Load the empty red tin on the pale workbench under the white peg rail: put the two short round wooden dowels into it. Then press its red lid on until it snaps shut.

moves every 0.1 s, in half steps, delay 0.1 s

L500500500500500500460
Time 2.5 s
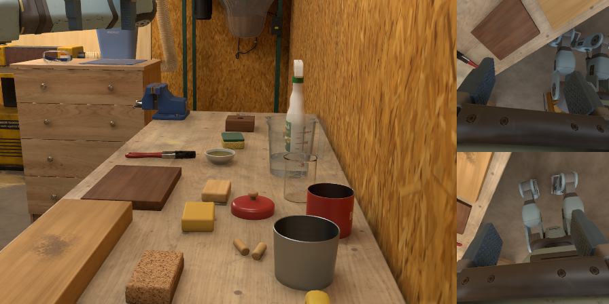C516 R378504406500600500423500436094e304465338 L442508480500600500423500436094e441495574

L505508496500500500460
L517522490500500500460
L531540481500502500460
L546558471500504500477e511496485
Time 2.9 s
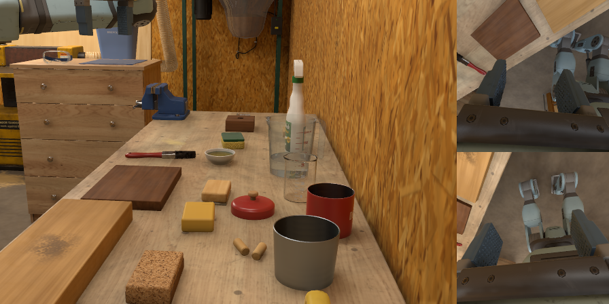C516 R378504406500600500423500436094e304465338 L445512477500600500423500436048e442494573

L555570465500508500500e515498483
L557574465500510500500
L559574463498510499500
L557574462498510499500
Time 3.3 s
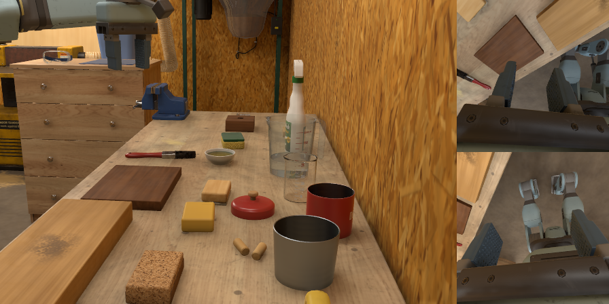C516 R378504406500600500423500436094e304465338 L458528469500600500419500441044e445492568

L557574462500510500500e524496460
L559574463498512499500e523496458
L559576463498512499500
L559572463498510499500
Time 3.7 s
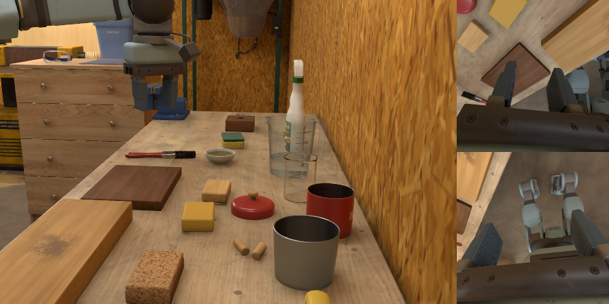C516 R378504406500600500423500436094e304465338 L471545461499600500414499448044e450490559

L559574463500510497500
L557574462500510497500e524508446
L557574462500510500500
L559574463500512500500
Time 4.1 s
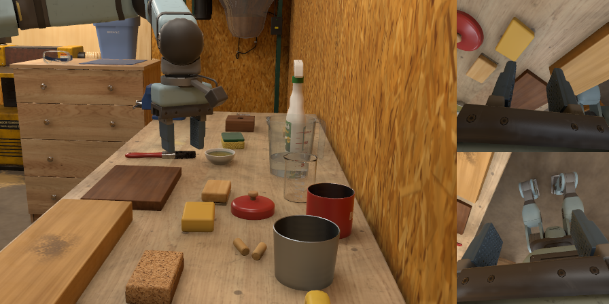C516 R378504406500600500423500436094e304465338 L483562453500600501411500455044e456491546

L559572463498512499500
L557572462498510499500
L557572462498508499500
L556570464498508499500e514520429
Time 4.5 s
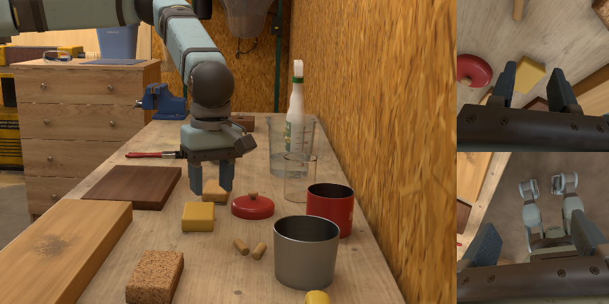C516 R378504406500600500423500436094e304465338 L494576446500600500408500462044e459494535

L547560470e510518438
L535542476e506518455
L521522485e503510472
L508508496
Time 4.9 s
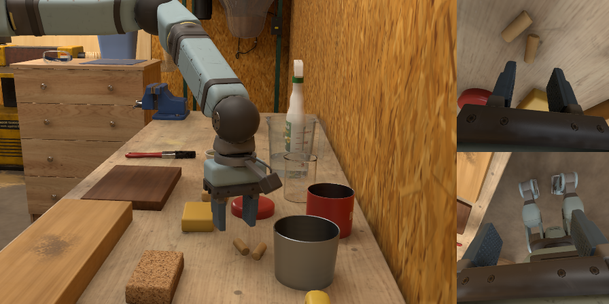C516 R378504406500600500423500436094e304465338 L504588440500600500407500464044e462499520

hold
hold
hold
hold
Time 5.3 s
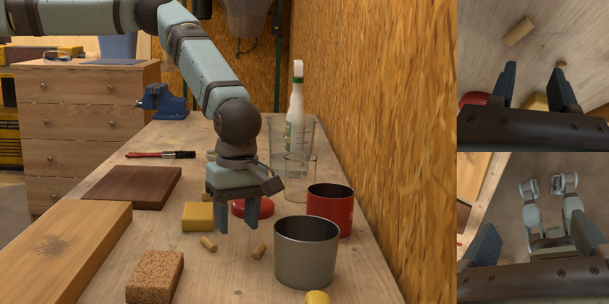C516 R378504406500600500423500436094e304465338 L504588440500600500407500464044e462499520

hold
L498498499
L488498496500496500500
L476500495500492500500
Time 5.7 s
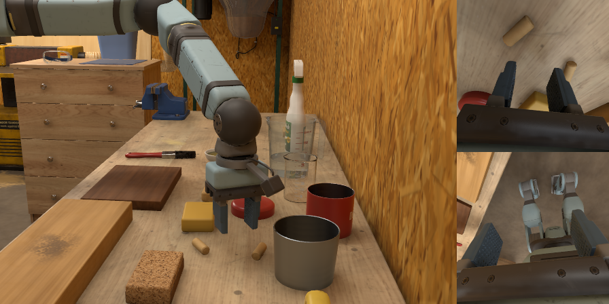C516 R378504406500600500423500436094e304465338 L503588440500600500407500463044e462498520

L466502495500482500500
L459500495500474500500
L456500493500472500500
L457500491500474500500
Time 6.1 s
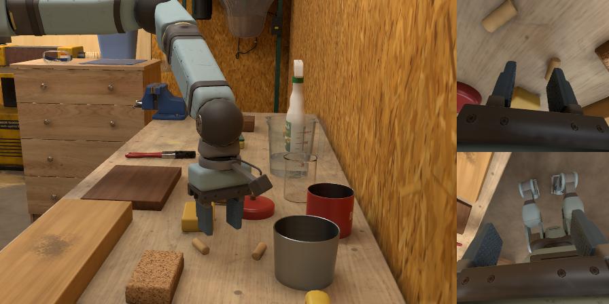C516 R378504406500600500423500436094e304465338 L494588439500600500415500448044e462498522

L465500494500480500500
L472500497500488500500
L484502498
L496502499500498503500
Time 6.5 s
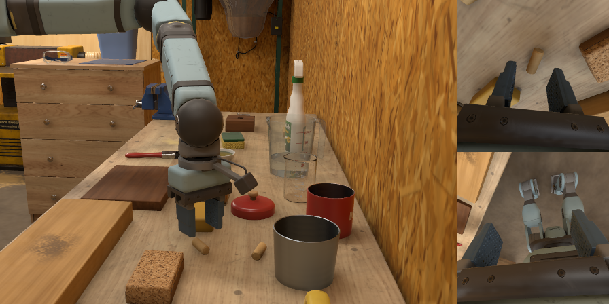C516 R378504406500600500423500436094e304465338 L488588438501600500421501439044e461497523

hold
L500500500500500500500
hold
hold
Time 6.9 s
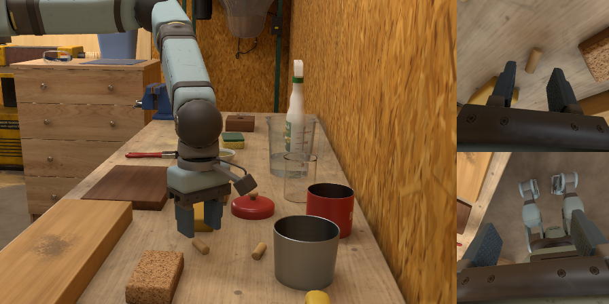C516 R378504406500600500423500436094e304465338 L488588438500600500421500439044e461497523

L501508498500506500488
L504516495500512500500e501502488
L504522495500516500500e502502484
L502522497500518500500
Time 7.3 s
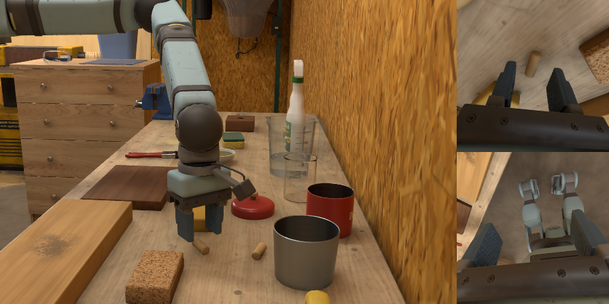C516 R378504406500600500423500436094e304465338 L489591437500600500416500445044e462498521

L501522498500514500500
L501520498
L500520500500502500500
L500516500
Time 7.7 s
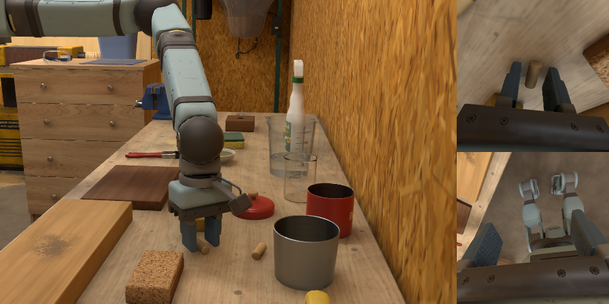C516 R378504406500600500423500436094e304465338 L489596437500600500413500451032e462499519

L500508500
L500502500
L500500500500500500468
hold
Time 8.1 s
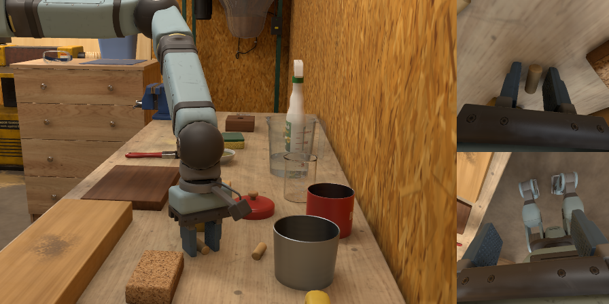C516 R378504406500600500423500436094e304465338 L489597437500600500413500451015e462501519

hold
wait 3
L500486500
L504468501
L515446506500502497500
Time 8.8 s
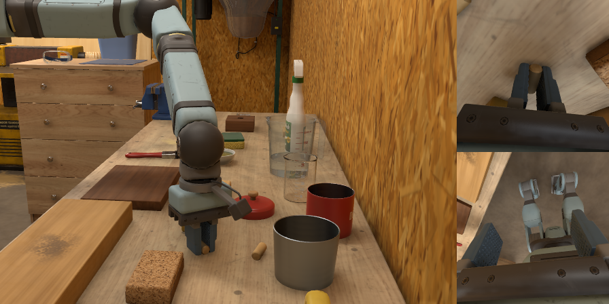C516 R378504406500600500423500436094e304465338 L489595437500600500413500451015e462499520

L531432512499504494500e497472525
L553432519499506494500e496472522
L573442526499506492500
L587460531500508490500
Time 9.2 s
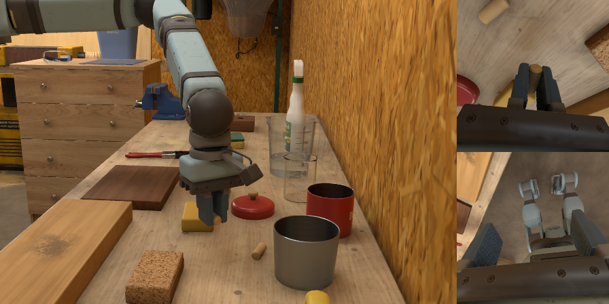C516 R378504406500600500423500436094e304465338 L498581440504600499411503454015e461494526

L593474532500508490500
L596484535498508489500e500498500
L596488535498508489500
L597486533498508489500
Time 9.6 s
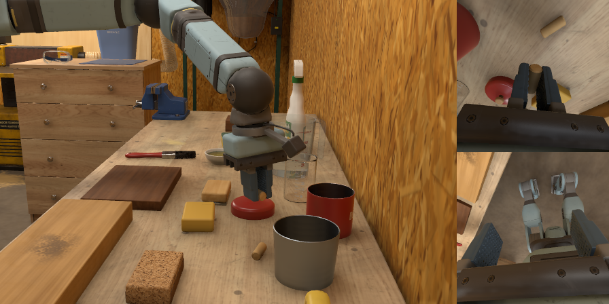C516 R378504406500600500423500436094e304465338 L516576446510599498409508459015e461494526

L596488535498508489500
L594488534497508490500
L588488529497506490500e503508472
L570492523499504494500
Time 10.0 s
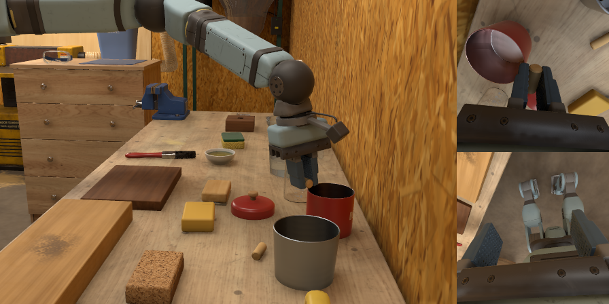C516 R378504406500600500423500436094e304466338 L540573455518598495408515465015e462497521

L547492517500502497500
L521496508
L506500502
L500500500501500498500
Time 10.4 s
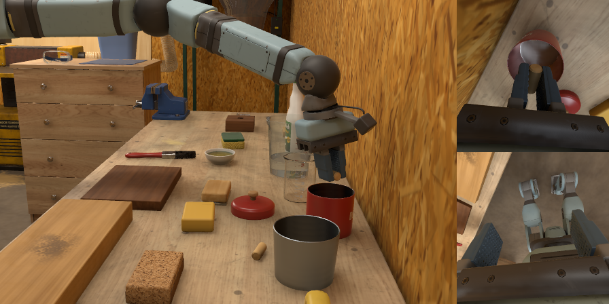C516 R378504406500600500423500436094e304466338 L548571458520598494407516466015e462499518

hold
hold
L503518500
L504536501
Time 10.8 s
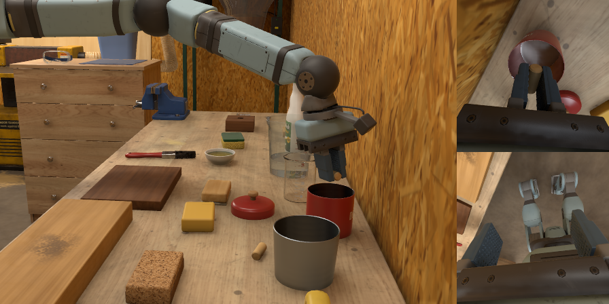C516 R378504406500600500423500436094e304466338 L548572458520598494407517466015e462500518

L504552498
L506558499
L504554501
L503544500
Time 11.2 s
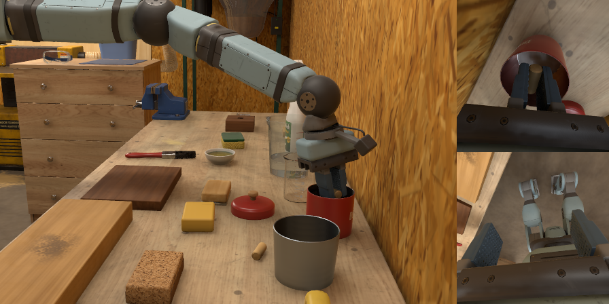C516 R378504406500600500423500436094e304466338 L549583458520598495407517466015e462506514

L501534498e498512482
L503524500500500500510e497506483
L503510500500500500508e497506493
L500504500
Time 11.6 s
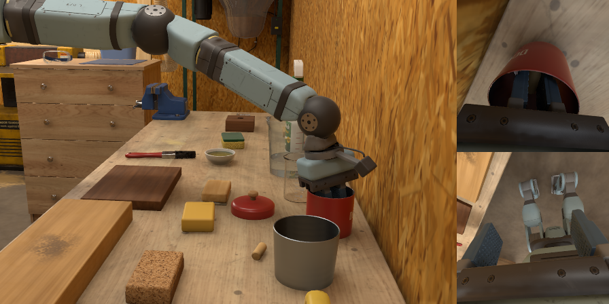C516 R378504406500600500423500436094e304465338 L550590458520598494407517466024e462509511

hold
hold
hold
hold
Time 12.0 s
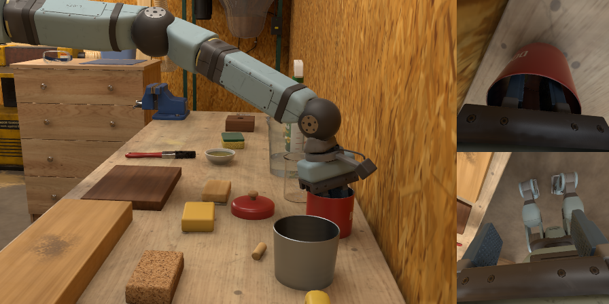C516 R378504406500600500423500436094e304465338 L550590458520598495407517466023e462509511

hold
L497480500
L496456499
L494428501
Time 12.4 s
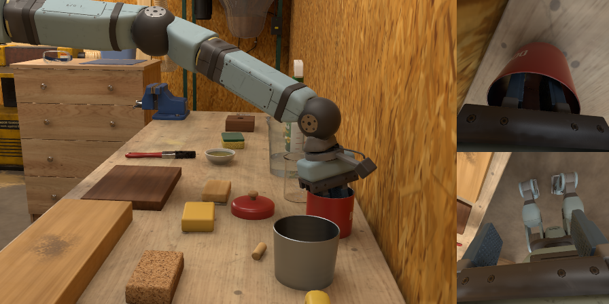C516 R378504406500600500423500436094e304465338 L550589458520598495407517466023e462508512

L493408503500502500500
L493398500499506502500e499446529
L491400496498512503540
L470414483498520506540
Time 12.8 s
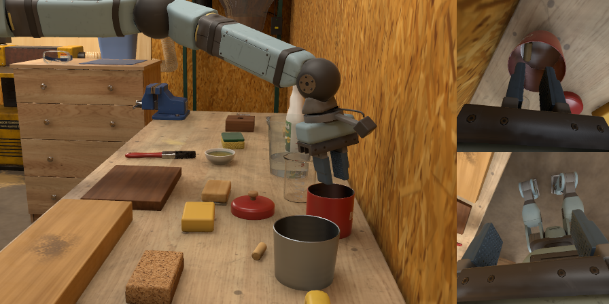C516 R378504406500600500423500436094e304465338 L548567458519598493406516469023e462496520

L446434469500526507540
L426464456500528507536
L413488449500528507500e495488524
L407500448500528507500e497486515
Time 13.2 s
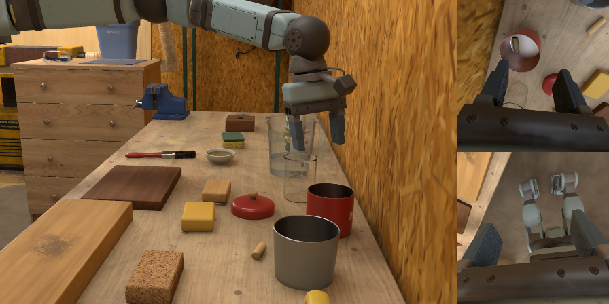C516 R378504406500600500423500436094e304465338 L537555452514599490402512485064e461492526

L407506448500528507500e499494509
L413522449499528509500e501502498
L423544456499528509500
L449574471501528508500
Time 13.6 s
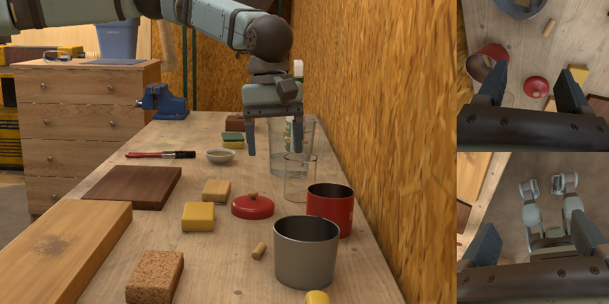C516 R378504406500600500423500436094e304465338 L515558439505599487401507509064e460491527

L478598486501528508500
L495604496500524507500e506538472
L497598500501520506500e505536469
L499576502500512503500e505528476
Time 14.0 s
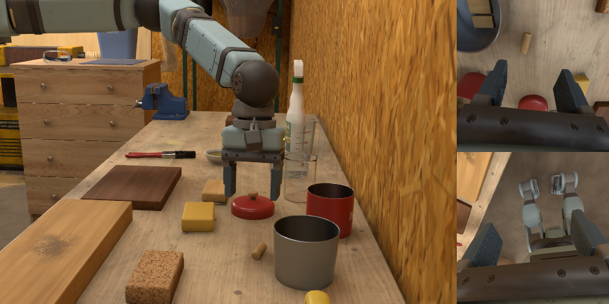C516 R378504406500600500423500436094e304465338 L510576436498599488404501527064e461497523

L499552502500506500500
L500524500
L499508502
L500500500
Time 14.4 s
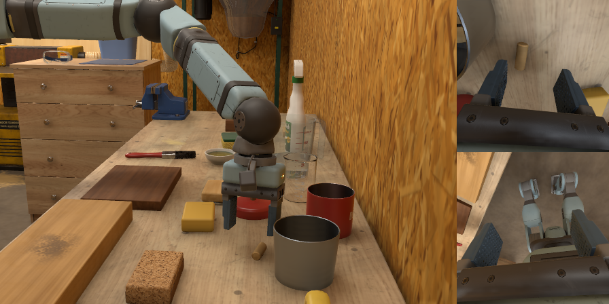C516 R378504406500600500423500436094e304465338 L510588437496599488406500533064e462502519

hold
hold
hold
L497514493
L495528489
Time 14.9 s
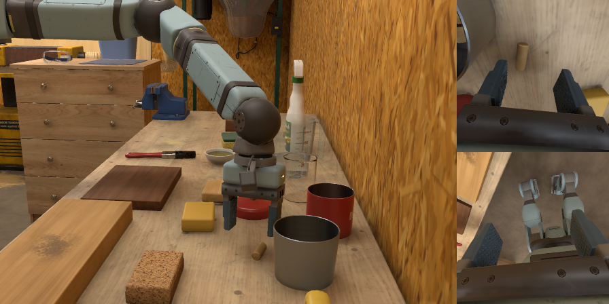C516 R378504406500600500423500436094e304465338 L510589436496599488406500533064e462503518

L496532492
L499528494
L500524497
L500518500
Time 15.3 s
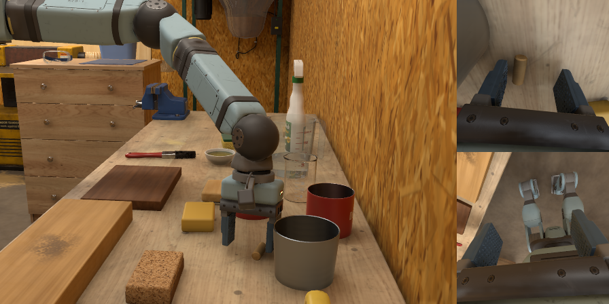C516 R378504406500600500423500436094e304465338 L509596435496599488406500533064e462506516

L500510500
hold
hold
L500500500500500500460
L500500500500502500460
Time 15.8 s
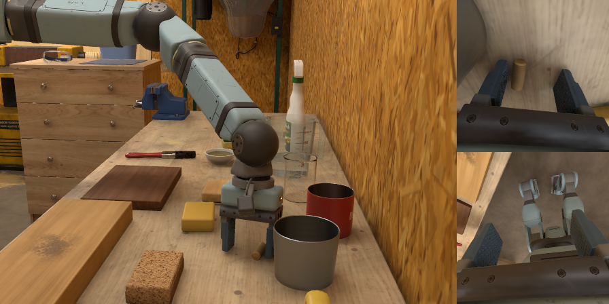C516 R378504406500600500423500436094e304465338 L509597435496599488406500533064e462507515

L500500500502500501460
L500500500502500501460
L500500500500500500465
hold
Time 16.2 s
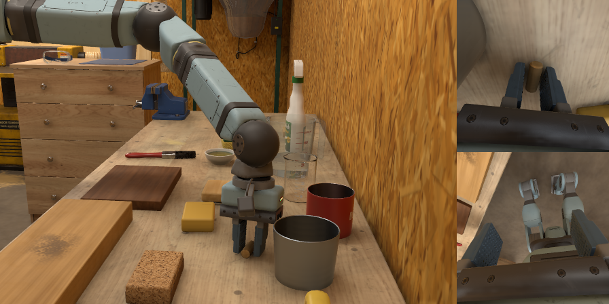C516 R378504406500600500423500436094e304465338 L509597435496599489406500533019e462507515

hold
hold
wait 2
L502482501
L503462502500498500500
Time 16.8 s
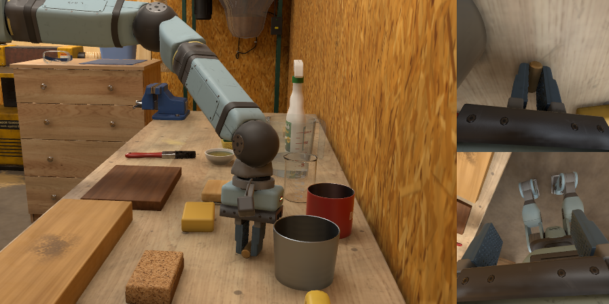C516 R378504406500600500423500436094e304465338 L510595435496599489406500533015e462506516

L511442508500488497500e500468520
L522428514499478494500e498462526
L539428521497470493500e497468528
L552440530499466492500e497476525
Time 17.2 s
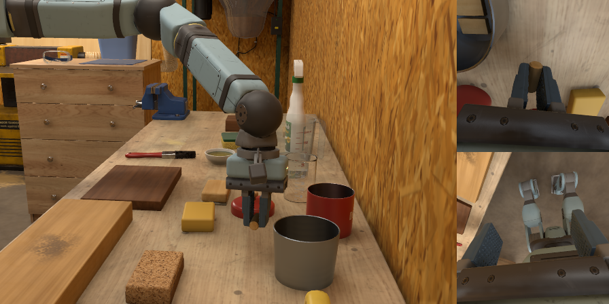C516 R378504406500600500423500436094e304465338 L513583437500599488402503522015e462501519

L563458539499464492500e498482516
L569470540500464490500
L574480544500464490500
L576488545501464491500
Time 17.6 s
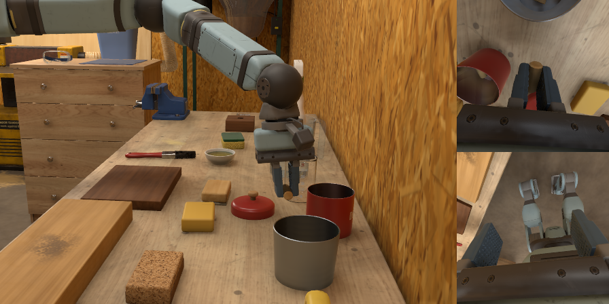C516 R378504406500600500423500436094e304465338 L528574445510599488401510494015e461497523

L576492545501464491500
L572494544501466491500e503504482
L559494538502476494500e502502480
L544494527502488497500e504506478
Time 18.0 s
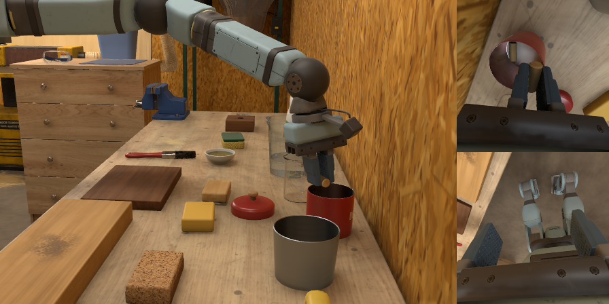C516 R378504406500600500423500436094e304465338 L545572456519598493407516468015e462498520

L524496515e501506488
Le498500499
hold
hold
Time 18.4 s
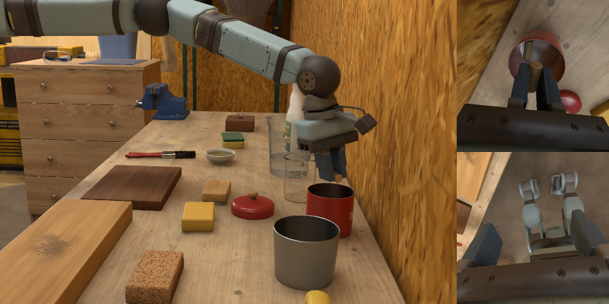C516 R378504406500600500423500436094e304465338 L548571458520598494407517466015e462499518

L501518498
L504538498
L506552499
L506558499
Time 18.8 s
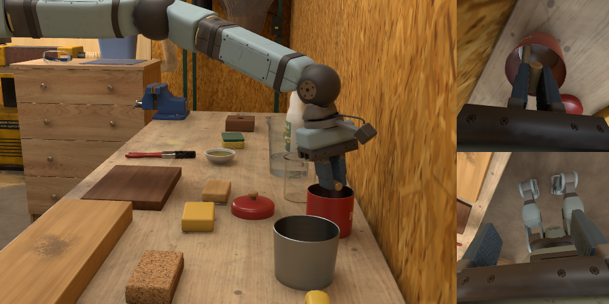C516 R378504406500600500423500436094e304465338 L549578458519598494407516466015e462503516

L504554501
L503544500
L503532500
L502524501501500498510e498506489
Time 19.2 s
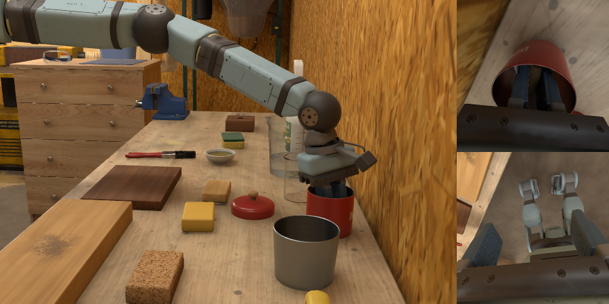C516 R378504406500600500423500436094e304465338 L550589458519598494407516466015e462509512

L500512500501500498508
hold
L500500500
hold
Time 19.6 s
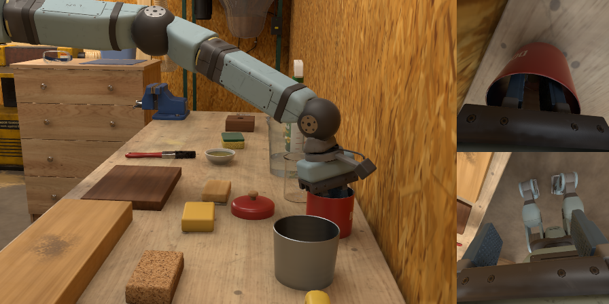C516 R378504406500600500423500436094e304465338 L550590458520598495407517466023e462509511

hold
hold
L499480502
L497458500
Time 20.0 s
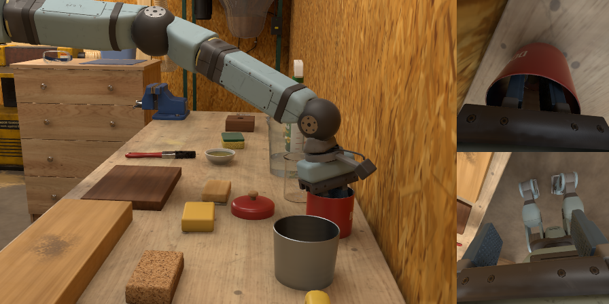C516 R378504406500600500423500436094e304465338 L550590458520598495407517466023e462509511

L494432501
L492414501
Re498500499 L492402501499498502500e498450533
L487406508496498505540e496452536
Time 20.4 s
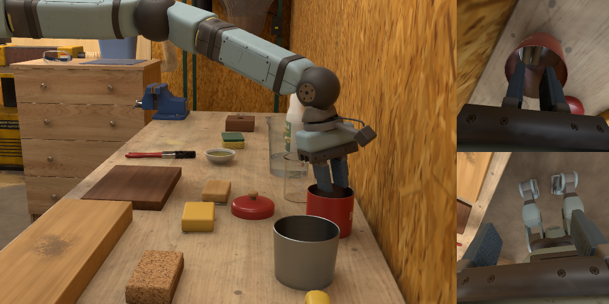C516 R378504406500600500423500436094e304465338 L548574458520598495407517466023e462501517

L461432526495498506540e492462569
L434462546497496508540e483472599
L421484559497496508520
L417498561497496508500
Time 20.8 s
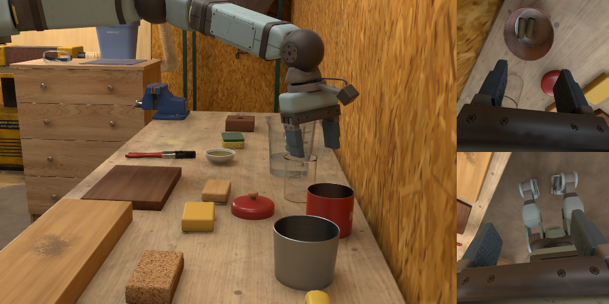C516 R378504406500600500423500436094e304465338 L538560465516598493408512463065e460492532

L416502558496496509500
L416506558496496509500
L423524555496496509500
L433548548497496508500
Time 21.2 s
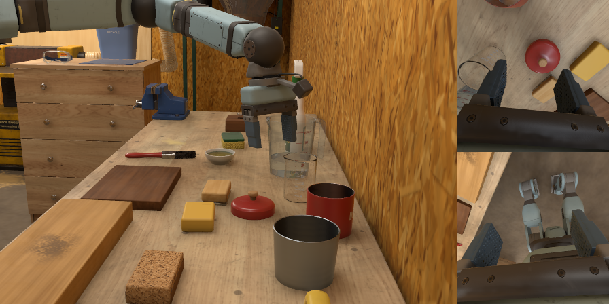C516 R378504406500600500423500436094e304465338 L518562479510599490409505460065e450496559

L458572531497496508500
L482586512497498508500e500506497
L496574502e509500484
L500550500499498502500e507502487
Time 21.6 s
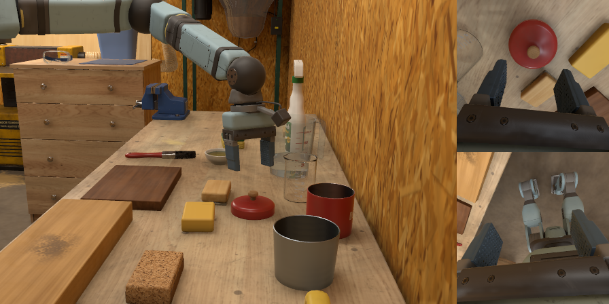C516 R378504406500600500423500436094e304465338 L512578483506599488409500458065e449499562

L499524502e504506495
hold
hold
hold
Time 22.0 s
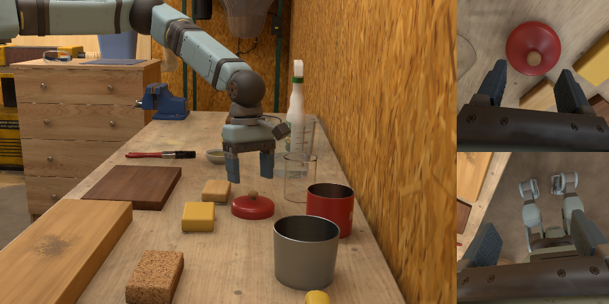C516 R378504406500600500423500436094e304465338 L512581484506599487410500457065e450499561

L505514489500500500478
L510526480
L508532481
L507530487
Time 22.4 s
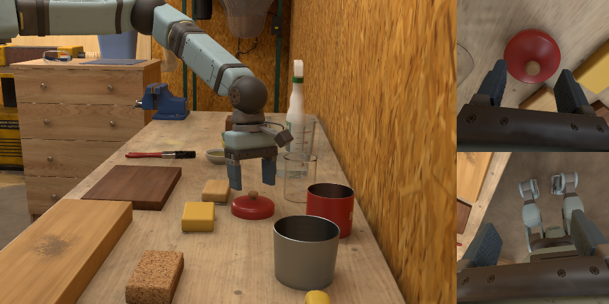C516 R378504406500600500423500436094e304465338 L513586480506599488410500457045e452500556

L502524497
L500518500
L500512500
hold
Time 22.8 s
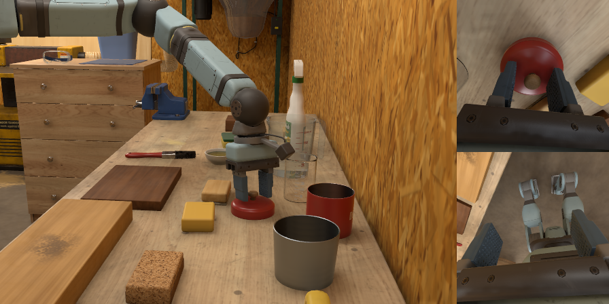C516 R378504406500600500423500436094e304465338 L514590480506599487410500457043e453501554

hold
L500498500500500500460
L499498502500500500460
L500500500500500500464
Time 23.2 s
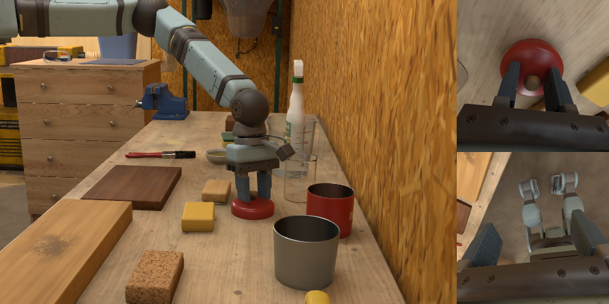C516 R378504406500600500423500436094e304465338 L514590480506599487410500457020e453501554

hold
hold
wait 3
L500486500
L500468500
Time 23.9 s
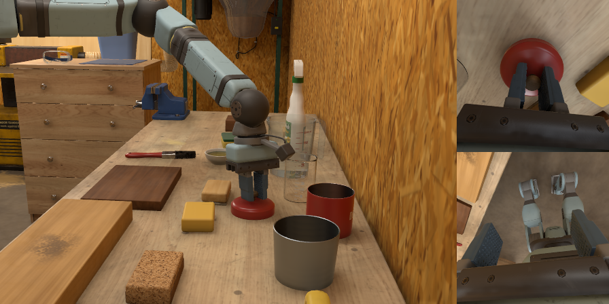C516 R378504406500600500423500436094e304465338 L514590480506599488410500457020e453500555

L500444500
L501424498
L514416491
L531420481e507480483
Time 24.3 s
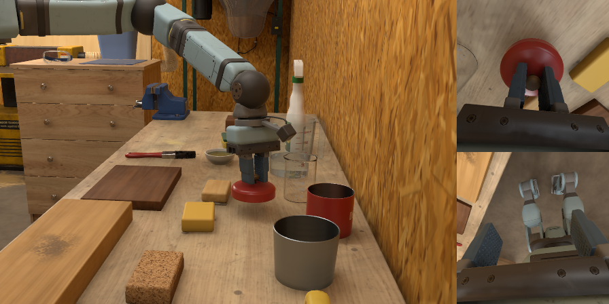C516 R378504406500600500423500436094e304465338 L514576480506599487410500457020e451499558

L554446463e523476448
L575476451e534480416
L584494445
L585498443
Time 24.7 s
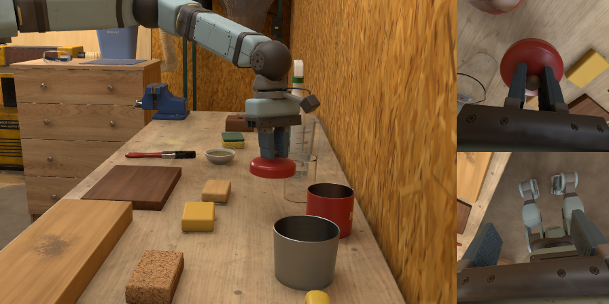C516 R378504406500600500423500436094e304466338 L528566471505599487410499457020e457495542

L580502447
L574504452
L557506462
L538510475
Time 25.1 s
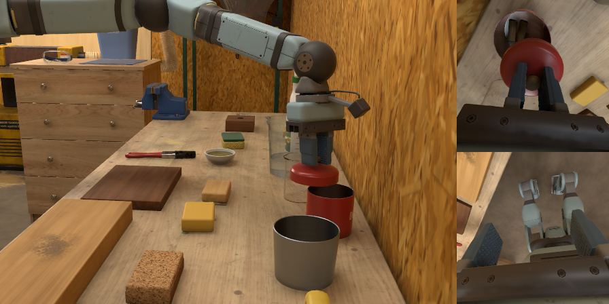C516 R378504406500600500423500436094e304466338 L544566460505599487409499458020e462499519

L520508490
hold
L500498500
hold
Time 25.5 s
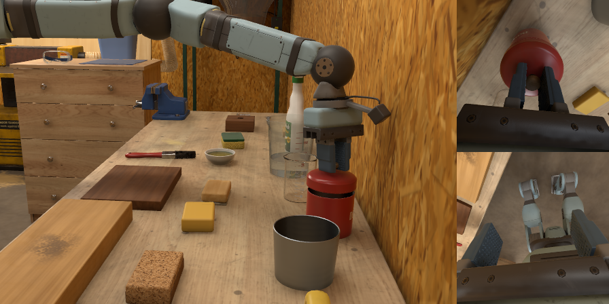C516 R378504406500600500423500436094e304466338 L548568457506599487410500457020e462500514

L500502500
L500510500
L499518502
L499520502
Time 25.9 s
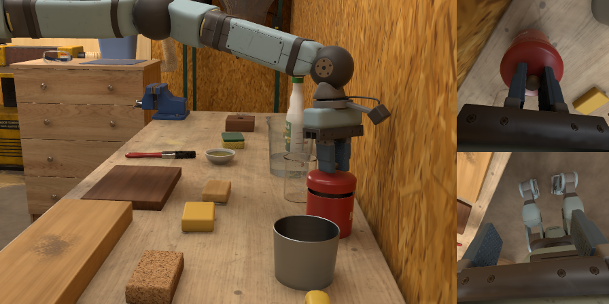C516 R378504406500600500423500436094e304466338 L548569457506599487410500457020e462501514

L500518500
L500516500
L501514498
L501514498
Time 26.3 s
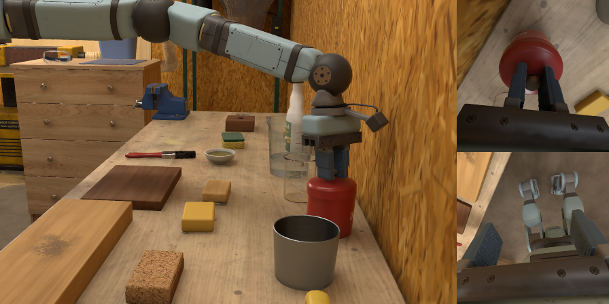C516 R377504406500600500423500436094e304466338 L548571458507599488410501457020e462502514

L500512500
L500510500
L500514500
L502514501
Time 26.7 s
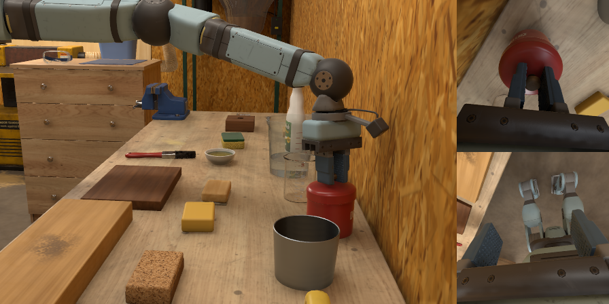C516 R377504406500600500423500436094e304466338 L548573457505599488409500457019e462504513

hold
L502514501
hold
L502516501
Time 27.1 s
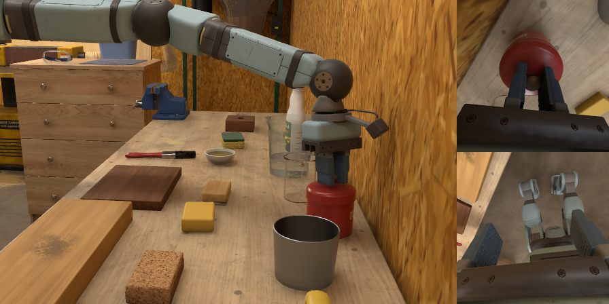C516 R377504406500600500423500436094e304466338 L548574457506599487409500457019e462504513

hold
hold
hold
L500512503
L500508503500500500527
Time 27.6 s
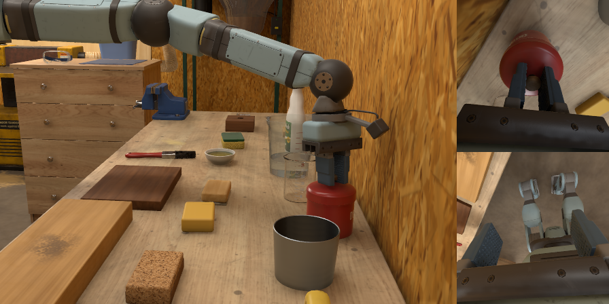C516 R377504406500600500423500436094e304466338 L548574457506599487410500457019e462504512

hold
hold
hold
L502504501
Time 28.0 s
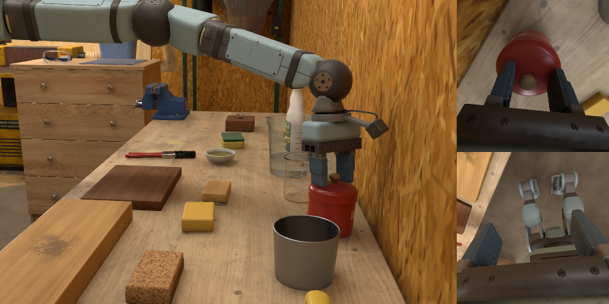C516 R377504406500600500423500436094e304466338 L548574458506599488410500457046e462504513

L500484500
L498462499
L490436500
L478424506e496452544
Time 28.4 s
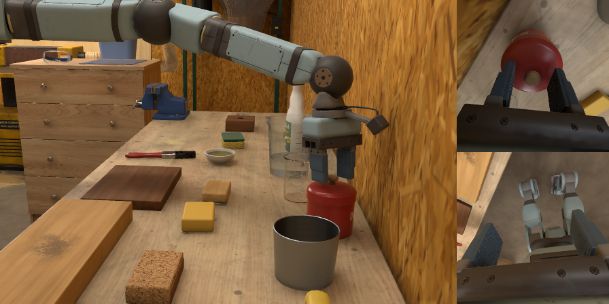C516 R378504406500600500423500436094e304466338 L548569458506599487410500457046e462500517

L458430514e491454570
L440444518e488468585
L444462516e486476571
L460476511
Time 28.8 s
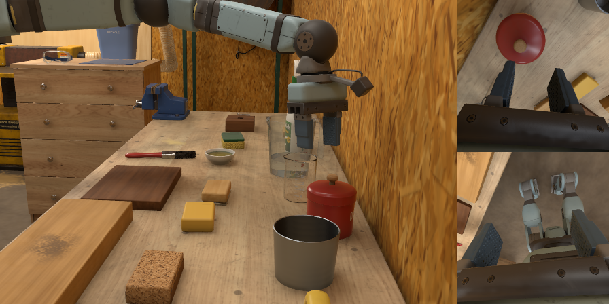C516 R378504406500600500423500436094e304465338 L538555461506599487410500457046e460492532

L479488505
hold
hold
L500502500
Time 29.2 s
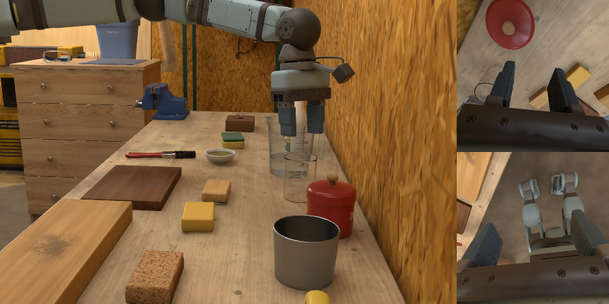C516 R378504406500600500423500436094e304465338 L534552462506599487410500457046e459491535

hold
hold
hold
hold
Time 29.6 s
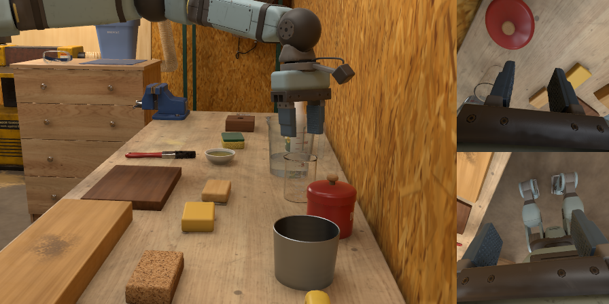C516 R378504406500600500423500436094e304465338 L534552462506599487410500457046e459491535

hold
hold
hold
hold
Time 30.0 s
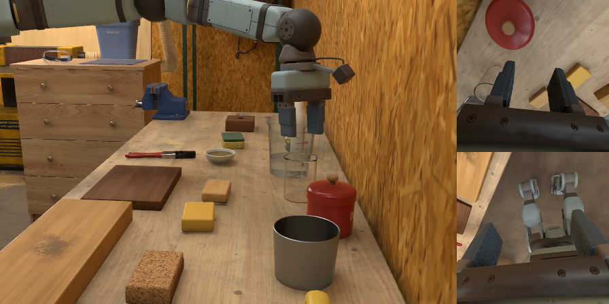C516 R378504406500600500423500436094e304465338 L534552462506599487410500457046e459491535

done
